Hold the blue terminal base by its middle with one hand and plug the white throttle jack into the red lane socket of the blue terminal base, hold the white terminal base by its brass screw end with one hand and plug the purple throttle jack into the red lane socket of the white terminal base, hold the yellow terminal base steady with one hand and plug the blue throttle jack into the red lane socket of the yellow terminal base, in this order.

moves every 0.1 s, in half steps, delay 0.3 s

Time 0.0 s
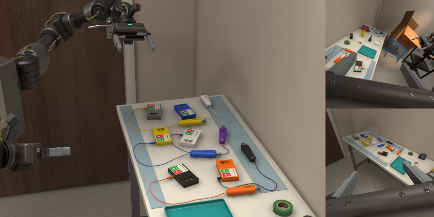C527 R424680538561539569579467449110e341682454 L474659671528531409407486467110e391664745

hold
R500504500 L500504500
R500516500e500516500 L500514500e500516500
R500532500e500532500 L500530500e500532500
R500546500e500546500 L500546500e500546500
R500556500e497554500 L500558500e497550500
R500554500e497552500 L500554500e497548500
R500548500e498548499 L500548500e499546502
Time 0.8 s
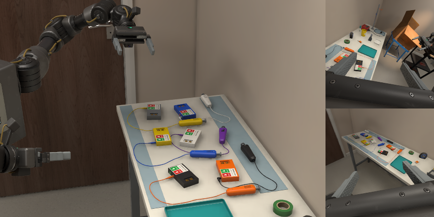C527 R424684538561539569579467449110e341685454 L474663671528531409407486467110e391667745

R498546499e500548500 L498546499e500548500
R500548500e500550500 L500548500e500548500
R500546500e500546500 L500546500e500548500
R500548500e500548500 L500548500e500548500
R500544500e500546500 L500546500e500548500
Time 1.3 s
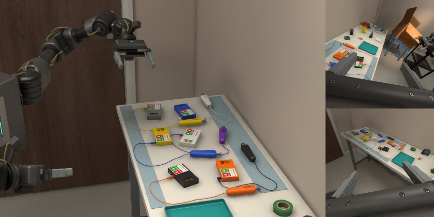C527 R424697537561539569579467449110e341698454 L474676671528531409407486467110e391679745

R500536500e503540500 L500536500e504546498
R500518500e503522500 L500518500
hold
L498500499
hold
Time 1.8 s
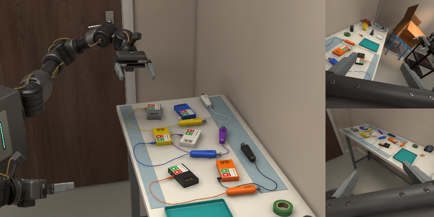C527 R424707538561539569579467449110e341709454 L474686671528531409407486467110e391691745

hold
R500502500
R503502505502500501495 L503504505503500500500
R513506519508504506500 L513516522510500503500
R526512538514508514487 L527530542519502506494
R540516555520510523500 L540544561530502508500
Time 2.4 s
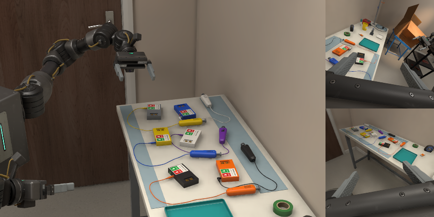C527 R424707538561539569579467449110e341710454 L474687671528531409407486467110e391692745

R548520567525512526492 L550552574536502510490
R551520570526512528500 L553556579539502510500
R548520570526512528492 L553556579539504510497
R549518568526514528500 L552558578539504510500
R550520571526514528492 L552562581541502511496
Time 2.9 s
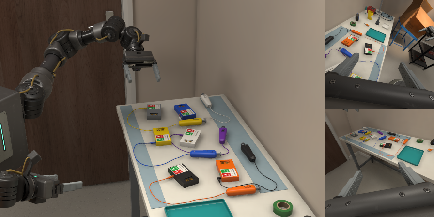C527 R431710548560539570579485441089e352713459 L481694682525548416407488465100e396677742

R550520571528514526500 L553564582540502508500
R548518570526514525491 L553566582540502508496
R549518568525514526500 L552570584540502508500
R551518570526512528492 L551574583539502510497
R551520570526512528500 L551576583538502508500
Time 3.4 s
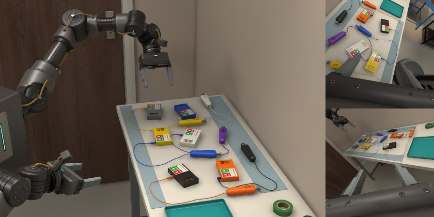C527 R443715565558536573572518433073e369718472 L494709702518574435407492465093e413654727

R550520571528514526492 L551578583538502508496
R548520570528514526500 L549578581539500507500
R548518570526514528492 L548578580539502507497
R551518570526512528500 L549578578538502508500
R551518570525514526492 L546574576535502509500
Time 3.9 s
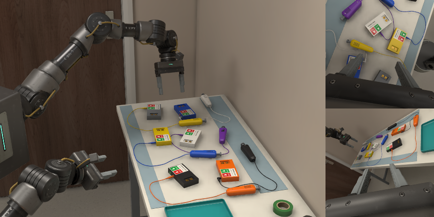C527 R456720582558534574556549433048e381725488 L506727722510592462406495465082e436654712

R551520570526514528500 L541562563529500506500
R548518570528514526492 L528542545521500503500
R547518569528514526500 L513520524
R545516565525512524496 L503504508504500498497
R540514552520510520500 L502498501501500498497
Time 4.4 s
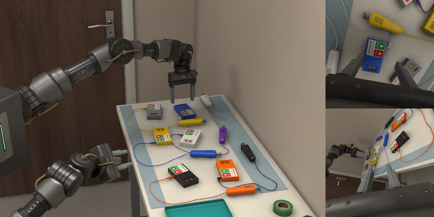C527 R469725600559531575535574442032e390730506 L517745740502599490406498466079e454674702

R529510537514508514500 L501500498501500498497
R514504517
R503500505503502503500 L498498499
hold
hold
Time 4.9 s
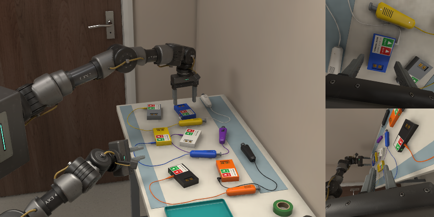C527 R479729614560528575514588456020e394733523 L519748743502600495406500466076e456679702

hold
hold
L498514499
L498528499499500502500
L498540499
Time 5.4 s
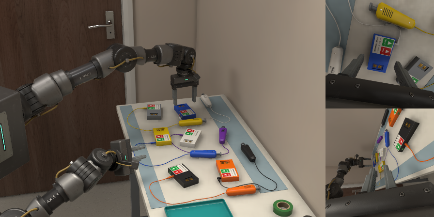C527 R479729615560528575513589457020e394733524 L519748743502600495406500466076e456678702

L500542500
L498540499498500499500
L500536497
L500522497
hold
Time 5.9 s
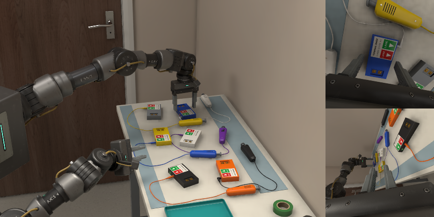C527 R479729615560528575513589457020e394733524 L519756743501600495406499466076e457682702

hold
L499498502499500502460
L499498502499500502460
L500500500500500500460
L498500499500498500460
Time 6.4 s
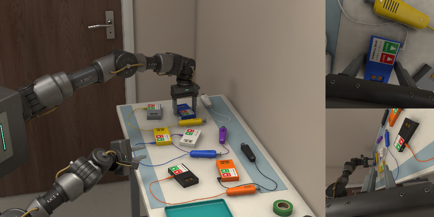C527 R479729615560528575513589457020e394733524 L519760742502600494406499466076e457685703

L498500499500500500490
L500500500500500500490
L500500500500500500490
hold
hold
hold
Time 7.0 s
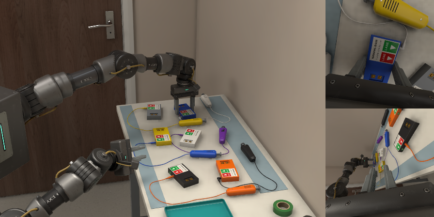C527 R479729615560528575513589457020e394733524 L519759743501600494406499466059e457686703

hold
L501474496
L501446490
L503414481e500446482
L502396476e500440476
L509388468501498496500e498434475
L515394460501494493500e492428472
L528406445500488484500e485420474
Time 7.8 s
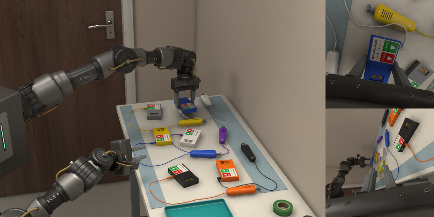C527 R479729615560528575513589457020e394733524 L519748741501600493406499466059e456680702

R498498499 L540418434501482477500
L548436425501480472500
L552448421502478470500
L553456419502476467500
L554458418500476466500
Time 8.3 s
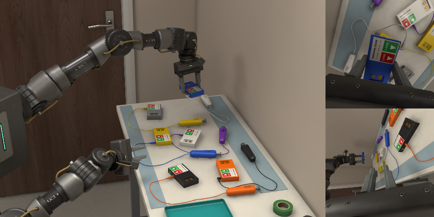C527 R479729615560528575513589457020e394733524 L526725728514599495410511457059e454661696

L554460415500476466500
L555462410497476466500
L555468405493478471500
L553476401488478474500
L549484397484480479500
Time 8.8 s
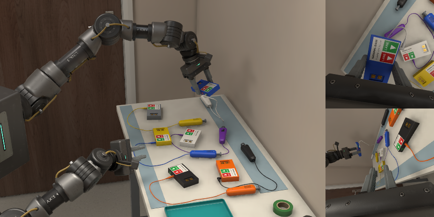C527 R479729615560528575513589457020e394733524 L539715708541591501427534441059e446649696

L545490394482482482500
L542492392479484485500
L544494390476484485500
L542496392476484485500
L541496396478484486500
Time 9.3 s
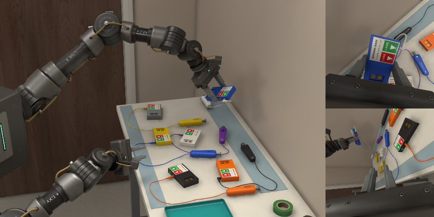C527 R479729615560528575513589457020e394733524 L552711683557582501446538425059e448647690

L533496412481486489500
L525496434487490491500
L511498465491496495500
L503498487
L500498500498500499500
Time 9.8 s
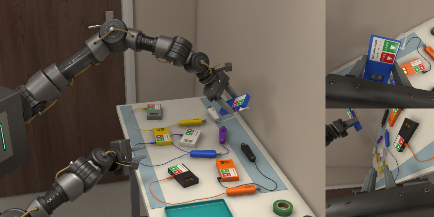C527 R479729615560528575513589457020e394733524 L562710659566575495461528413059e455649680

hold
hold
hold
hold
L478504486496502505500e493500515
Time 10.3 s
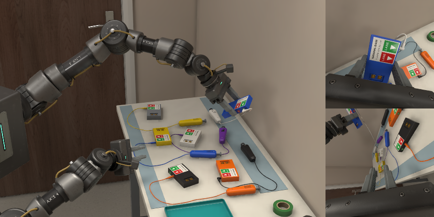C527 R479729615560528575513589457020e394733524 L563710656567574494462527411059e456650678

L452512470494506510500
L425520455491508513500
L410524445490510518500
L402528440487510521500
L400528441486512522500
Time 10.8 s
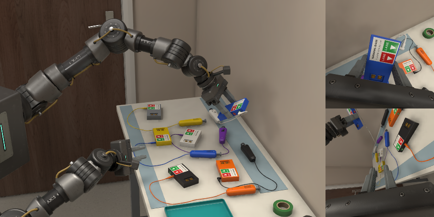C527 R479729615560528575513589457020e394733524 L557712653564576490459523412059e454650681

L398532447486512522500
L396534456487512521500
L394536464486510520500
L391536470486510520500e482526555
L390540478487510521500
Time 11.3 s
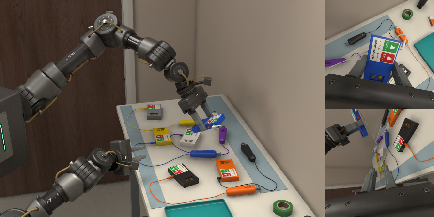C527 R479729615560528575513589457020e394733524 L533719639550584477449506414059e449647689

L390540485487510521500
L392542492489510519500
L390542496489510519500
L391542499489510519500
L393540499487510518500
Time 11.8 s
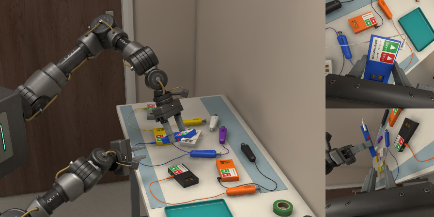C527 R479729615560528575513589457020e394733524 L507728633534587464443489419059e444653703

L409534499490508515500
L432526497494506510500
L462516499498504506500
L486506498499502504500
hold
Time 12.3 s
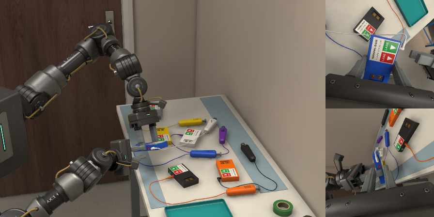C527 R479729615560528575513589457020e394733524 L483737633519587454440474425059e438665717

hold
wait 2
R506504508
R514508514
R517510520
R517508520
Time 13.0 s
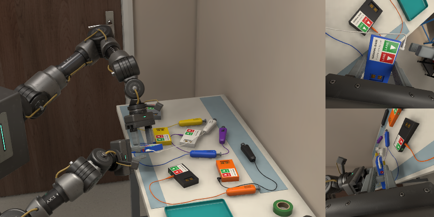C527 R479729615560528575513589457020e394733524 L480739633516587453439472426059e438668718

R516508519
R514508520
R510504513
hold
hold
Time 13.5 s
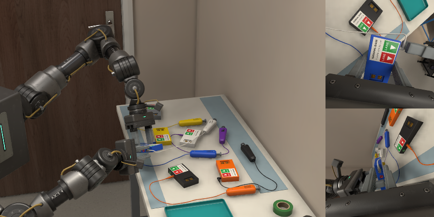C527 R483731619560528575513589457020e396731529 L480739633516587453439472426059e438668718

R498500499500500500480
hold
hold
L498498499
hold
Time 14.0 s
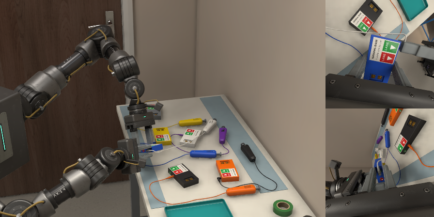C527 R484732621560528575513589457012e396731531 L480739633516587453439472426059e438668718

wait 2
R502500501 L503498508
R502498504 L508498515500498500500
R502498507 L512500520
R502496507 L513500524
R499496507 L515498526498498499500
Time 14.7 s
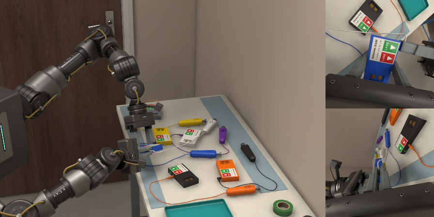C527 R484731621560527575513589457006e396731531 L480739633516587454439472426059e438668718

R501494508 L512498523498500499500
R501496514 L510498519
R500498516e503490508 L508500515
R491504516e503492500 L507500511e499510504
R484508518 L502498507e500512503
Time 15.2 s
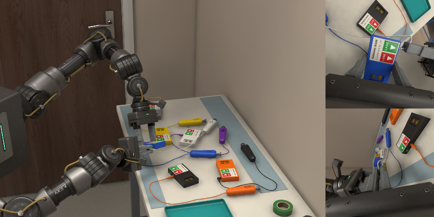C527 R485731623560528575513589457006e397730533 L483739638517587453439471426059e436673722

R480510520 L500498503
R484508515
R489504509
hold
hold
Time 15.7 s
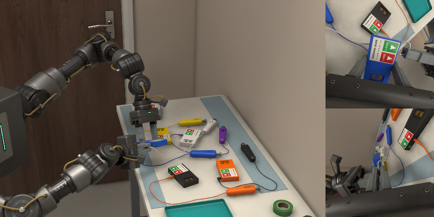C527 R483732628560528575513589457006e397729534 L484739641517587453439471426059e436675723

hold
Re506482490
R500500500e508468481
Re511458475
Re510458479
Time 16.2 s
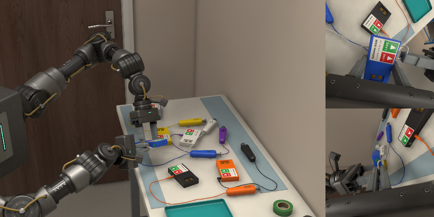C527 R482733629560528575513589457006e397730534 L484739641517587453439472426059e436675723

R499498502e509466487
R500498503e507474495
R503500505
R505500507
R505502507
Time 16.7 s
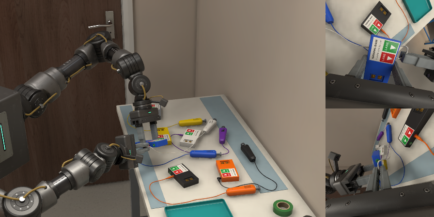C527 R482733629560528575513589457006e399722530 L484739641517587453439472426059e436675723

R505502507
R505504507 L497498497
R506504508 L495498496500502500500
R505504510 L495496493
R507504511 L494496492497504500500
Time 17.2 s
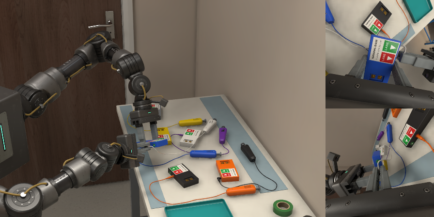C527 R483733631560528575513589457006e400720531 L484739641517587453440472425059e436675723

R507504511
R507504511 L492496491
L494496495497504500500
hold
R502502504 L494496495
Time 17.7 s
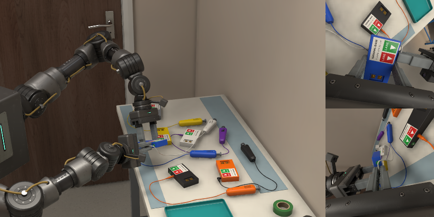C527 R484733632560528575513589457006e400720533 L484739641517587454439472425059e436675723

R502500501 L497498497500502500500
R500500500 L498498499
R498500499 L500498500500500500500
R497500497
hold
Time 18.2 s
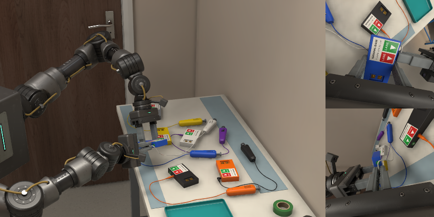C527 R484733632560528575513589457006e400720533 L484739641517587454439472426059e436675723

hold
R500500497500500500512
hold
hold
hold
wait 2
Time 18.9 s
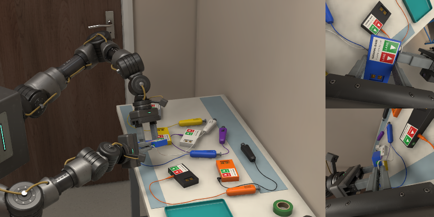C527 R484733632560527575513589457007e400720533 L484739640517587453439472426059e436675723

R495498496
R486494486
R476488472 L508494499501500498500
R470484461497498500500 L528480498506498492500
R470486458493498496500 L555462497513496488500
R479492463484496491500 L578446495517494483500
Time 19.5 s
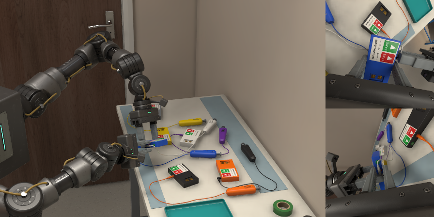C527 R483733631560528575513589457018e400720531 L484739641517587453439472426059e436675723

R488498471475494486500 L592436494520494480500
R494500476470492485500 L599432495519494477500
R497502479469492484500 L598430496521494476500
R497502479469492484500 L599430498521494476500
R497502479472494484500 L599428498521494476500
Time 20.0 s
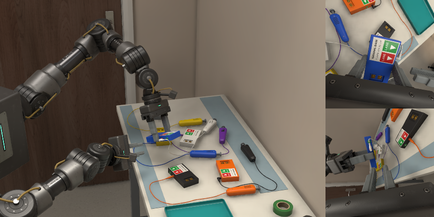C527 R477731622560532573518584448018e399717521 L498730640527589464440486421059e439658712

R497502479470494485500 L600430503521494476500
R497502479470492485500 L599428513522494477500
R497502479470492485500 L595432531521494478500
R497502479470492485500 L589436550521496481500
R497500479469494484500 L581442569520498483500
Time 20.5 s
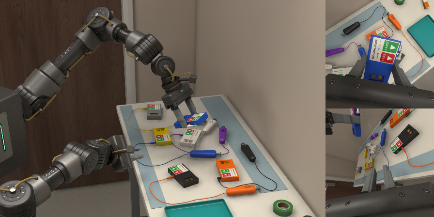C527 R476731617561542567532565431018e399707518 L523713639545587481443512419059e443642692

R497502479469494484500 L572448585520500486500
R497502479472494484500 L562456597518502489500
R498500480472492484500 L550464605515504492500
R498500480470492485500 L540474610514506496500
R497500479469492484500 L528486616513508500500
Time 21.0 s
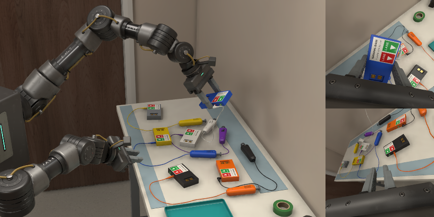C527 R476732612563550559544540419018e399697517 L544698652558581496448534422059e446637679

R497500479469494484500 L512500615510510506500
R498500477470494485500 L496514612508512512500
R497500479470494485500 L479528605507516516500
R497500479470492485500 L465542599506518521500
R498500477472492484500 L452552593505518525500
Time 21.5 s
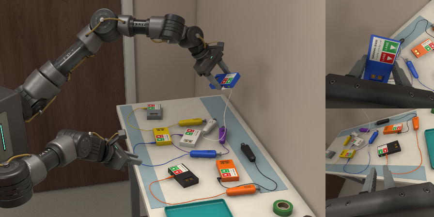C527 R475732606567555550553512416018e399689517 L553693678559581502443543429059e447641682

R498500480473494485500 L446558588502518528500
R499500483478496489500 L443560583502518528500
R499498489484496491500 L441560584502518528500e518540518
L440560586502520528500e524548515
L443562585501520530500e526554512
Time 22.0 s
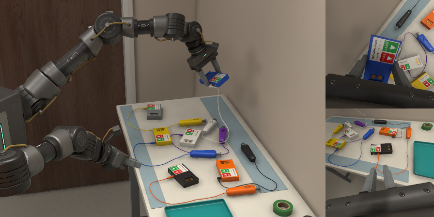C527 R475732601572557540557484420018e398682517 L544704703543590497427533441059e448646689

L444562584502518528500e525556511
R498500499 L444564581502518528500e524564515
L448570577502516525500e520570523
L453582570502514523500e516576527
L463592558501512517500e512578529
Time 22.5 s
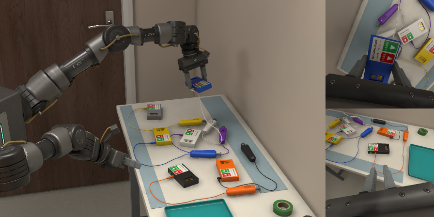C527 R475732600573557537558477422018e398680518 L530719724519598494412514455059e453658693

L474600546501508511500
L485606530500504506500
L493602518
L498584509
L500558506
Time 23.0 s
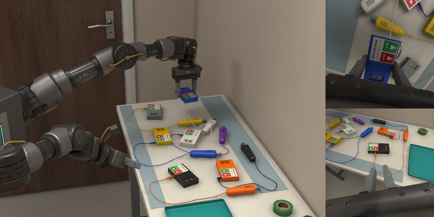C527 R475732600573557537558477422018e398680518 L520740740501600493406499466059e457676699

L500534503
L500516500500500500518
hold
hold
hold
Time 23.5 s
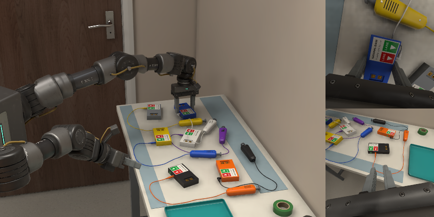C527 R475732600573557537558477422018e398680518 L519759743500600493406498466059e457687703

hold
hold
L500472500
L500444494501502498500
L500426463501510498500
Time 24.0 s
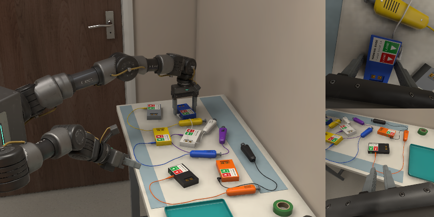C527 R475732600573557537558477422018e398680518 L519759743500600494406498466077e457688703

L497426429506518500497
L496436402508526499500
L496450391510528501500
L495462388510530501500
L497468387510530501500
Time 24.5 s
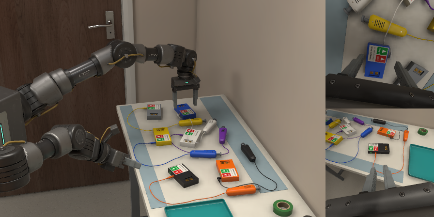C527 R475732600573557537558477422018e398680518 L519746734501600496403500474076e456673699

L496476384508530499500
L496484381507530501497
L499496378507532501500
L499506381510532501500
L499510381508530499500e504482449
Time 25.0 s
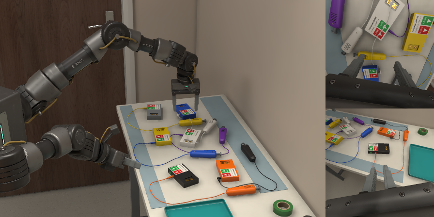C527 R475732600573557537558477422018e398680518 L518738706501600504400501499071e453650686

R500500500 L498510385508530499500e507494464
L498508404506526500500e508502475
L497508429506520500497e509504477
L500504460503510500497e506502487
hold
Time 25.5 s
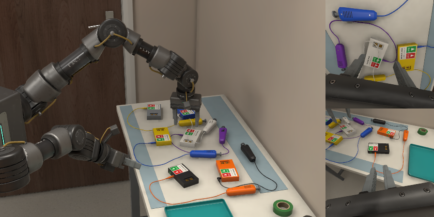C527 R475732600573557537558477422018e398680518 L518740678503599511403501525071e453644672

hold
hold
hold
hold
hold
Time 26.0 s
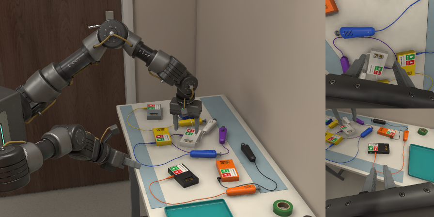C527 R475732600573557537558477422018e398680518 L518740671504599513405500531068e454644669

L498516499e507514511
L498536499499498502500e514530520
L500554500e521544528
L502560501e520544523
L500558500
L499550502
L502534504
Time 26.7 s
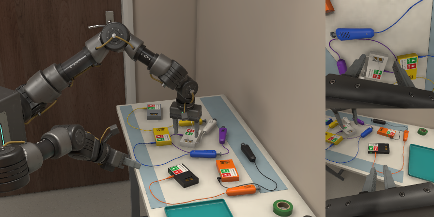C527 R475732600573557537558477422018e398680518 L518746670504599512405500530068e457649672

L502524510
L504514517
L506508524
L508504525
L507504522
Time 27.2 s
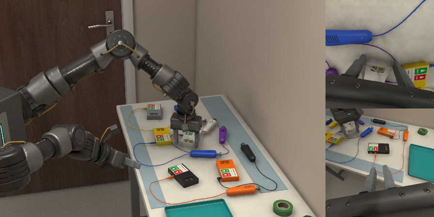C527 R475732600573557537558477422018e398680518 L518757671503599512405499530068e460656674

L507502514
L503500505
hold
L498498499500500500460
L498498499500500500460
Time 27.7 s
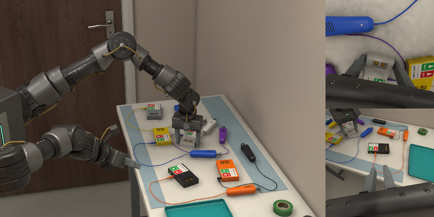C527 R475732600573557537558477422018e398680518 L520759677504599512405500531068e461658675

L500500500500500500460
L500500500500500500490
L500500500500500500490
L500500500500500500490
hold
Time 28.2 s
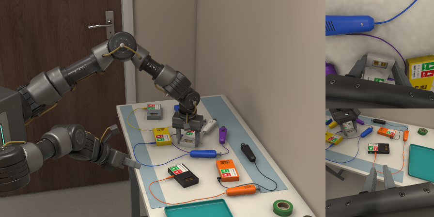C527 R475732600573557537558477422018e398680518 L520759677504599512405500530059e461658675

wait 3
L497476497
L495448493
L492420485
L487408476499496502500
L480418449496486505500
L474440425494476508500e490476481
L470472409492470509500e505498485
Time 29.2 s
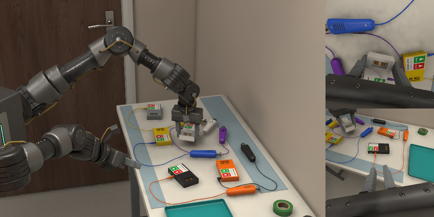C527 R475732600573557537558477422018e398680518 L519748675504599512405500530059e458653675

L469492400488466511500e510508485
L468502399488466511500e513510479
L468502396488464511500
L468502396488464511500
L468502396488464511500
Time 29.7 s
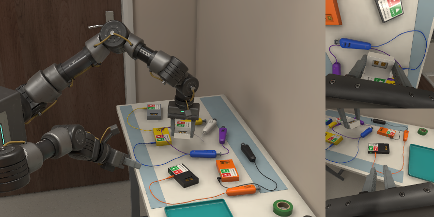C527 R475732600573557537558477422018e398680518 L513738655495600505400495508059e456647671

L469504397488466511500
L469502397488466511500
R502496507 L469502397488466511500
R503492515 L469502397488464511500
R505488522 L469502397488464511500e518530491
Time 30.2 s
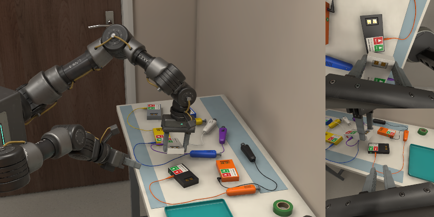C527 R475732600573557537558477422018e398680518 L505739630486599493403485480059e459650666

R505488522 L471502399488466511500
R505490522 L476500417489472509500
R503492518 L482500438492480506500
R502492513 L490498465495488503500
R500496506
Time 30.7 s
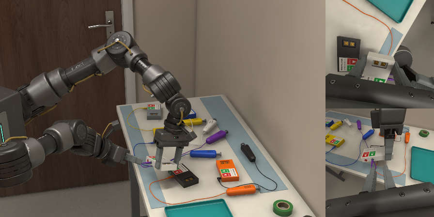C527 R476730604573557537558477422018e399679522 L498740605482596479415474454059e463655662

hold
L500500500
hold
hold
R501506498
R503512497
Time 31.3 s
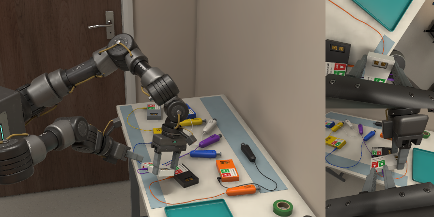C527 R476729606573557537558477422018e399678524 L496740599481595475419470449059e464657661

R505520497
R505524497
R507526498
R510524498
R514522499
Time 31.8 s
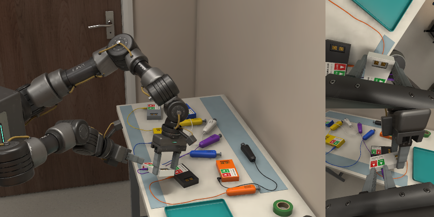C527 R477732605573557537558477422018e399679524 L496740599481595475419470449059e464657661

R517522501
R514518502
R510510503
R504504501
hold
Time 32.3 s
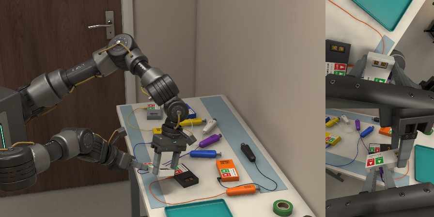C527 R481738605573557537558477422018e400684525 L496740599481595475419470449059e464657661

hold
R500500500500500500482
hold
R500500500
hold
hold
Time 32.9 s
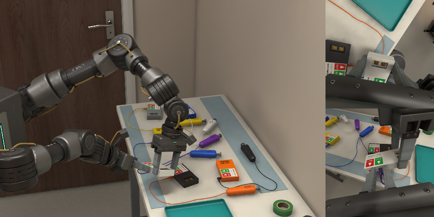C527 R482739606573557537558477422018e401685526 L496740599481595475419470449059e464657661

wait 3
R497500500 L503500503
R496498502 L506500508501502498500
R495496503 L511500512
R493494502 L512500513
R492494503499500502500 L512498513501500498500
L508498512500498500500
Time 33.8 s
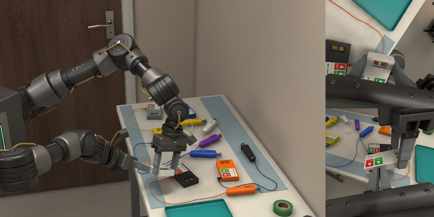C527 R482739606573557537558477422005e401686526 L496740599481595475419470449059e464658661

R498496509 L505498510
R499498510 L505500510
R494502519
R489506522 L502500504
R486506525
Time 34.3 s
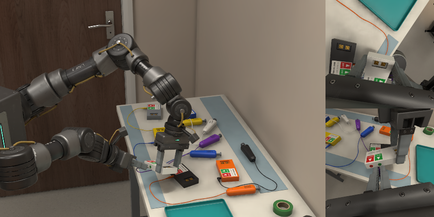C527 R481738607573557537558477422005e401685527 L499740602481595475419471449059e464657662

R487506521
L500498500
R496502505
R500500500
hold
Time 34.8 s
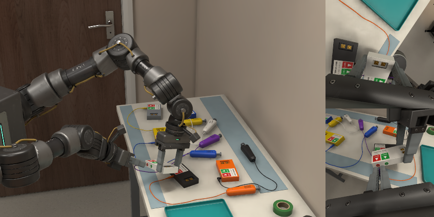C527 R479739612573557537558477422005e401685530 L499740603481595475419471449059e463657662

hold
R502498501
R504498501
R507500504
R506502505
R506502505
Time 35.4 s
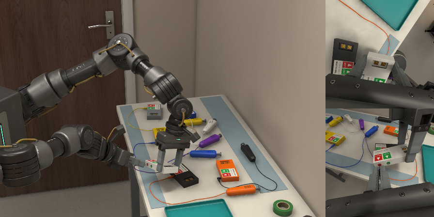C527 R478740612573557537558477422005e401685531 L499740603481595475419471449059e463657662

R507502504
R509502505 L497498497500498503500
R509502505 L495498496499496504500
R510502506 L493498496499494504500
R510504506e503524505 L491496495499492504500
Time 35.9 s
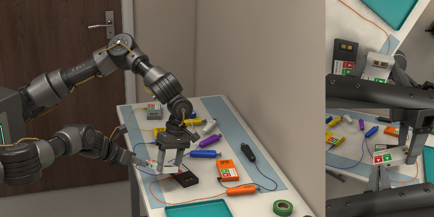C527 R480740613573558537558477422005e402686533 L500740603482595475419471449059e463657662

R509502508e504540501 L490496494499492507500
R509502505e504538501 L491496492
R509502505e502520504
Re502514504
R503500503 L493496496500496503500
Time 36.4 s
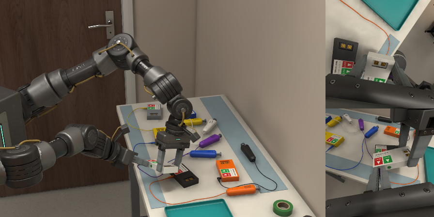C527 R481740614573558537558476422005e402689534 L499740603481595475420470448059e463658662

R500500500 L496498499499498502500
R498500499 L498500499500500500500
R498500499 L502500501
L502500501500502500500
hold
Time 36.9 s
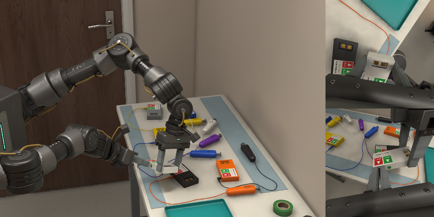C527 R481740614573558537558476422005e402692533 L499740603481595475419471449059e464657662

hold
R497498497500500500510
hold
hold
hold
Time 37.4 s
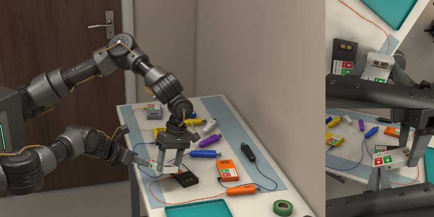C527 R481740614573557537558477422005e402692533 L499740603481595475419470449059e464657662

R499496502
R494482500
R489466501 L500498503501500498500
R486460501 L514496520504506493500
R487464502 L532494540506514487500
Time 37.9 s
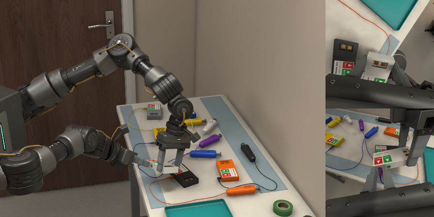C527 R481740614573557537558477422015e402692532 L500740603481595475419470449059e464657662

R490466497503500503500 L551492564508522481500
R492468491507500504500 L562492579511526478500e492488501
R496482480513500506500 L568490587512528476500
R502498476515500507500 L568490587514530475500
R505508473516500509500 L571488587512530474500
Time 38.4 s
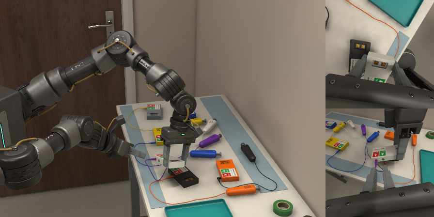C527 R478731614573557538558478422015e402687531 L507739612488597480412481457059e462655662

R506510474516500509500 L568490587512530474500
R506510474518498507500 L563492593512530476500
R506510474518498507500 L553496595514532480500
R506512474516500509500 L535500601516534487500
R506510474516500509500 L518504605518536494500
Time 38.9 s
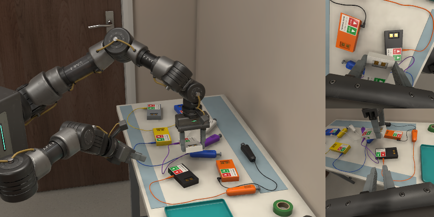C527 R479731608569557545559492420015e401690523 L523737634505599491402504481059e460652664

R506510474516500509500 L496512607519536503500
R506510474518500507500 L480518607519534508500e496502523
R505508478513500506500 L467524603519532511500e496504526
R504506483509500505500 L463530599518528513500
R502502491506500502500 L461540580514520512500
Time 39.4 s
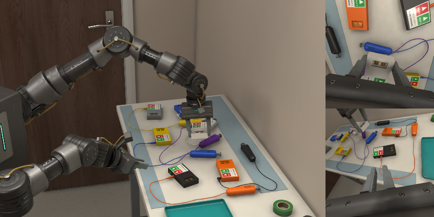C527 R481734602565554554559508420015e399697515 L529738659510599502401510512059e459651668

L465550554509512508500
L477556527
L488556514
L496548505
L499538502
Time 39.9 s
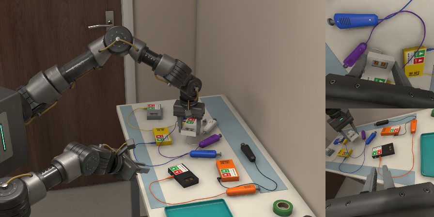C527 R482735599564552557559515421015e398701511 L520748679503599512405499530059e458653675

L498522499
L498512499500500500510
L498504499500500500508
hold
hold
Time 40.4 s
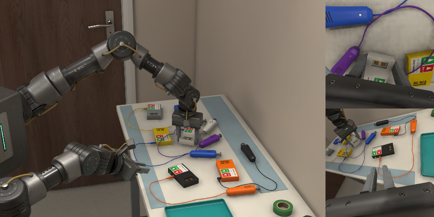C527 R482735599564552557559514421015e398701511 L520758680503599512405499530059e460658677

hold
hold
L498474499
L497450497497500500500
L487436502487496500500
L477442512477490502500
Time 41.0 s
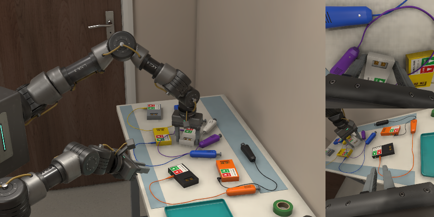C527 R482735599564552557559514421015e398701511 L520758680503599512405499530067e460658677

L469460521469488502500
L468480525466486503500
L466492524466486503500
L466492524466486503500
L466490524465486504500
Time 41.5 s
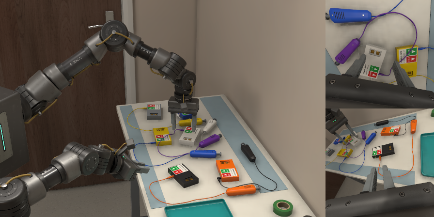C527 R481735599564552557559514421015e398701511 L515746682502600496403503524067e453652686

L466492524465484504500e457540584
L466496524465484504500
L468502522465486504500
L468506525466486503500
L468510525465486501500
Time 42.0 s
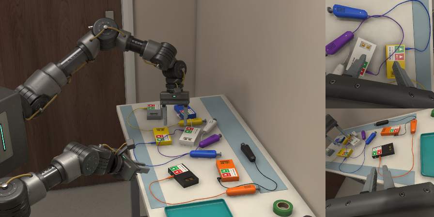C527 R482735599564552557559514421015e398701511 L507744688502595467401506510067e442658708

L468512525466486503500
L469512524465486504503
L469510524465486504500
L471510522466486503500e453542539
L473508519472488502500
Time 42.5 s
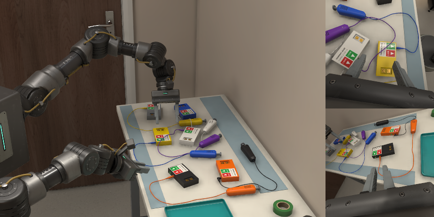C527 R482735599564552557559514421015e398701511 L499746694506581441400504496067e431672725

L479506516479492503500
L488502508489496501500
hold
hold
hold
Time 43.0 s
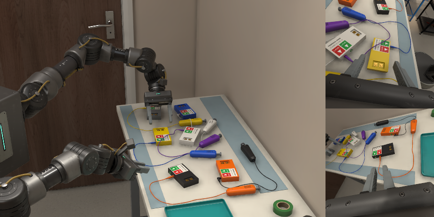C527 R481735599564552557559514421015e398701511 L493748699510565424401500486070e422682734

L500500500
hold
L501506496
L501516490
L502526486
L503530484
L503532484
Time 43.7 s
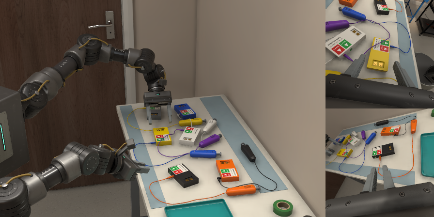C527 R482735599564552557559514421015e398701511 L493748699511564424401500486070e421682734

L503532484
L502524488
L501512493
hold
hold
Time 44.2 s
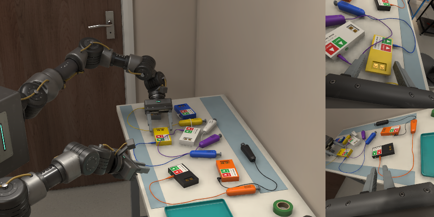C527 R482735599564552557559514421015e398701511 L494756695511564424401500486070e422686734

L500498500500498500460
L500500500500498500460
L500500500500500500460
L500500500500500500460
L500500500500500500490
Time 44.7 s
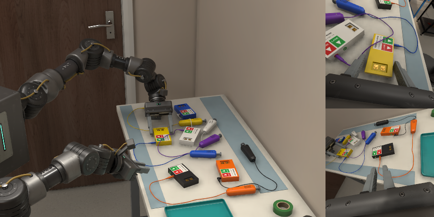C527 R482735599564552557559514421015e398701511 L494757694511564424401500485070e422687734

L498500499500500500490
L498500499500500500490
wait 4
L493490499
L483480499
L465472494
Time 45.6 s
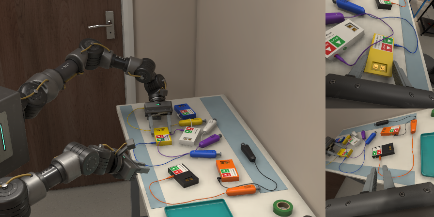C527 R482735599564552557559514421015e398701511 L494757694511564424401500485059e422687735

L451470490
L437464475500498500500
L433458459500494500500e421482525
L448458435502488501500e433496519
L468462417503484503500
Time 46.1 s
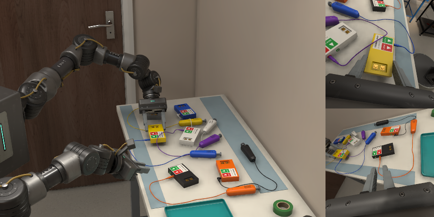C527 R482735599564552557559514421015e398701511 L487753693511565424401500485059e416683737

L487468405503482505500
L496472400503480505500
L503478398505478504500
L506486400505478504500
L509490400505478504500
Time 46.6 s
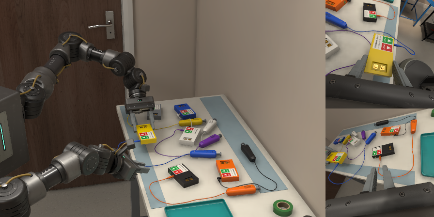C527 R482735599564552557559514421015e398701511 L478744675519567428404498473059e402682741

L512492397505478504500
L513492398505478504500
L513494398505480504500
R499496507 L512494397505480504500
R500492513 L512494403503480503500
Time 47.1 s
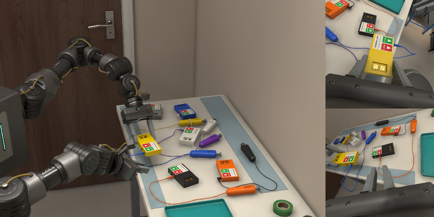C527 R482735599564552557559514421015e398701511 L480741650529571436411496455059e412686739

R499490517 L509494421503482503500
R499490517 L507494440504486501500
R498492512 L503494466503492500500
hold
R499498502
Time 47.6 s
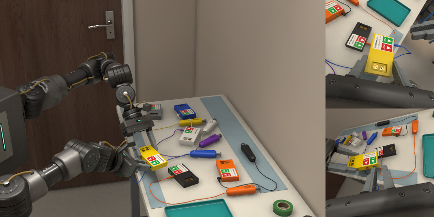C527 R482733601564552557559515421015e398700513 L483740627537574444419495441059e437697725

hold
hold
R505510504
R509520511
R511528515
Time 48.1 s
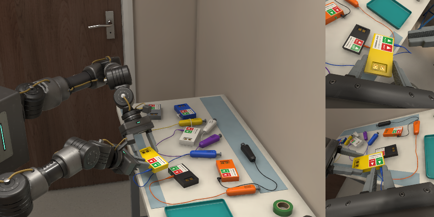C527 R481733603564552557559514421015e399699514 L483739624538575445421496439059e443699720

R511530515
R510530513
R508526512
R505518507
hold
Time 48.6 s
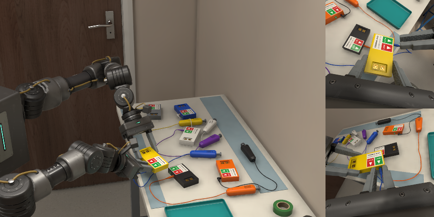C527 R484738605563552557559515421015e400702517 L483739624538575445421496439059e443699720

hold
R498498499500498500485
hold
R500500500500500500500
hold
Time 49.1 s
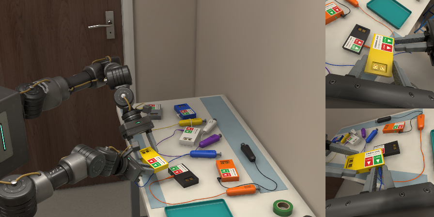C527 R485741607563552557559514421015e400704520 L483739624538575445421496439059e443699720

hold
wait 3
R497500500 L502500504500498500500
R496500502 L506500508500496500500
R495500503 L510500513
R492500503 L511500518
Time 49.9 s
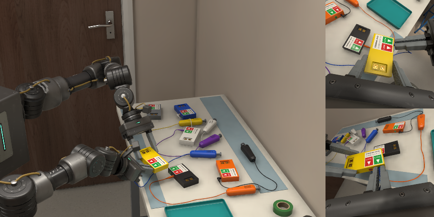C527 R485741607563552557559515421005e400704520 L483739624538575446421496439059e443699720

R490500502 L510500516501498498500
R490498502 L508498515
R495498506 L505498510500502500500
R497498510 L503500508
R492498519 L502500507
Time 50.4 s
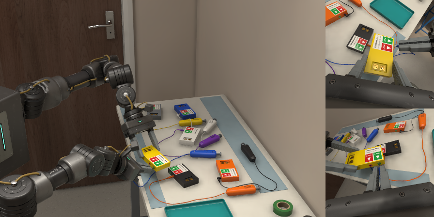C527 R483741608563552557559514421005e400705519 L485739627538575446421496439059e441698722

R488496524
R486494525
R490494521
R494498513 L500500500
hold
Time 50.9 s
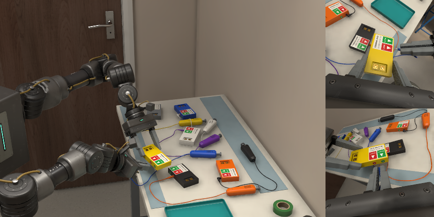C527 R482741612563552557559515421005e400704521 L485739629538575446421496439059e440698723

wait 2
R500498500
R504498501
R506498502
R506500505
R506500505
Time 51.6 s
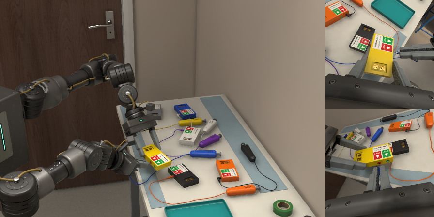C527 R481741614563552557559515421005e401704523 L485739629538575446421496439059e440698723

R506500505
R508500506 L497498497
R508500506 L494498495499504502500
R509500508 L492498494497506503500
R509500508 L491498492
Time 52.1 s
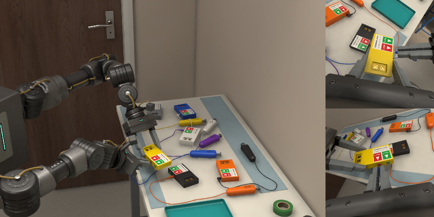C527 R482741615563553557559515421005e401704525 L486739629538575446421496439059e440698723

R509500508 L491498492496508502500
R510500506 L489498491
hold
hold
R502500501 L492498494499504502500
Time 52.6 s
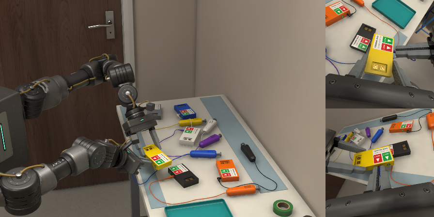C527 R484741616563553557559515421005e401703527 L485739629538575446421496439059e440698723

R500500500 L495498496500502500500
R498500499 L498498499500500500500
R497500497 L500498500
L502500501
hold
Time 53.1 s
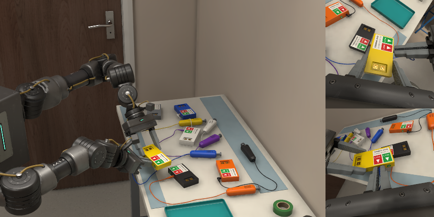C527 R484741616563553557559515421005e401704527 L485739629538575445421496439059e439698724

hold
hold
R498498499500500500510
L502498501
hold
L502498501501498498500
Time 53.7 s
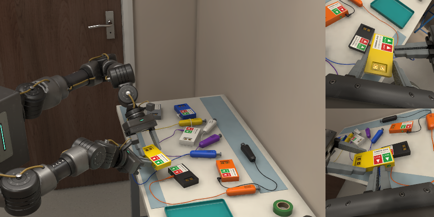C527 R484741616563552557559515421005e401704526 L485739629537575445420495440059e439698724

R498500499
hold
R495492496
R491474489
R483456480 L500500513498502499500
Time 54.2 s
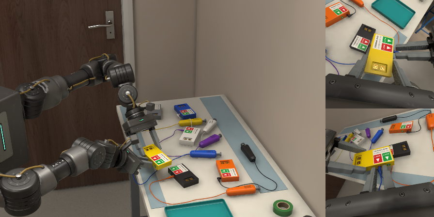C527 R483740616563552557559515421015e401704526 L486739629538575446421496439059e440698723

R475448471 L503500537498508499500
R466448466 L507500566497514497500
R459452462 L512500591495520496500e412460554
R454456458 L514502604494524495500e409462551
R453460457 L514502610493524496500e420472542
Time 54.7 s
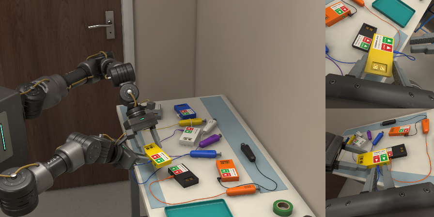C527 R480732611564552557559515421015e401700521 L486740633537574444419496442059e436696726

R462470465 L514502610494524495500e437472528
R480484480 L513502608494522495500e454480516
L514504607494524495500e471480509
L516504608495524496500e490488502
L514506610495524496500e504484495
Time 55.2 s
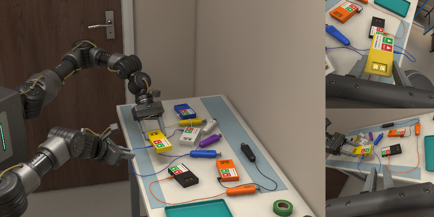C527 R469723602564552557559514421015e397694508 L490740659527570434409497459059e417688737

L514504607494524495500e519486490
L510524596495520496500e533494483
L510552574497516497500
L505574546498510499500
L502572520500506500500
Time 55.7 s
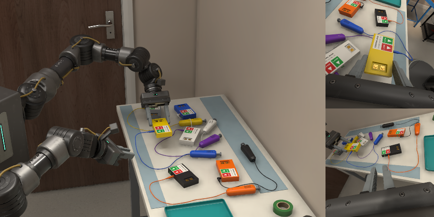C527 R469723602563552557559515421015e396694508 L493741686516565426402500479059e414684737

L499552504
L498530499
L501512498500500500518
hold
L500502500
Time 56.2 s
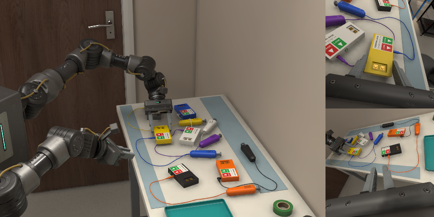C527 R469723602563552557559515421015e396694508 L494756694511564424401500485059e421687735

L498502499
hold
hold
hold
hold
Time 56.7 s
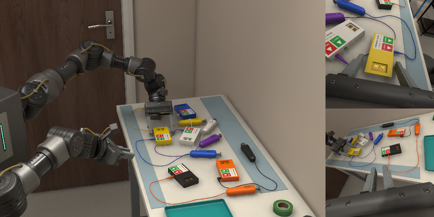C527 R469723602563552557559515421015e396694508 L494757694511564424401500485077e422688735

L499482507
L497462516
L495442525
L494432529
L494426532
L496426533
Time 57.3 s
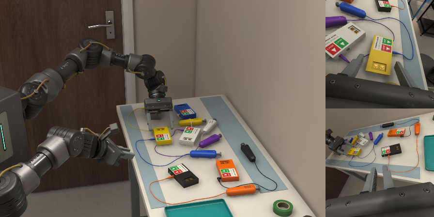C527 R469723602563552557559515421015e396694508 L494753696511564424401500485077e421686735

L496424533
L494426532
L495440525
L497456519
L498476512
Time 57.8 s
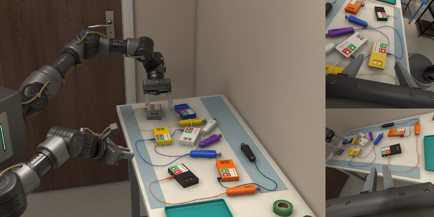C527 R469723602563552557559515421015e396694508 L493735705511564424401500485077e420675733

hold
hold
hold
hold
hold
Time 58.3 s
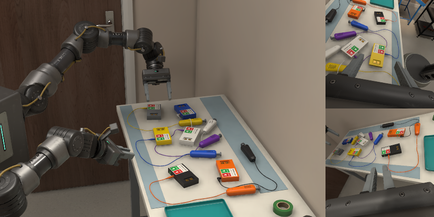C527 R469723602563552557559515421015e396694508 L492727708511564424401500485077e419668731

hold
hold
hold
hold
hold
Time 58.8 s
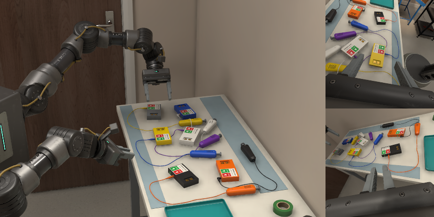C527 R469723602563552557559515421015e396694508 L492727708511564424401500485077e419668731

hold
hold
hold
hold
hold
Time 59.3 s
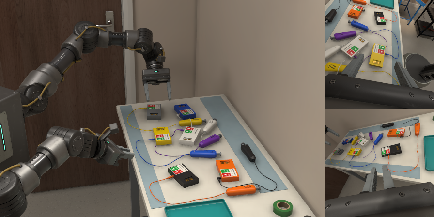C527 R469723602563552557559515421015e396694508 L492727708511564424401500485077e419668731

done
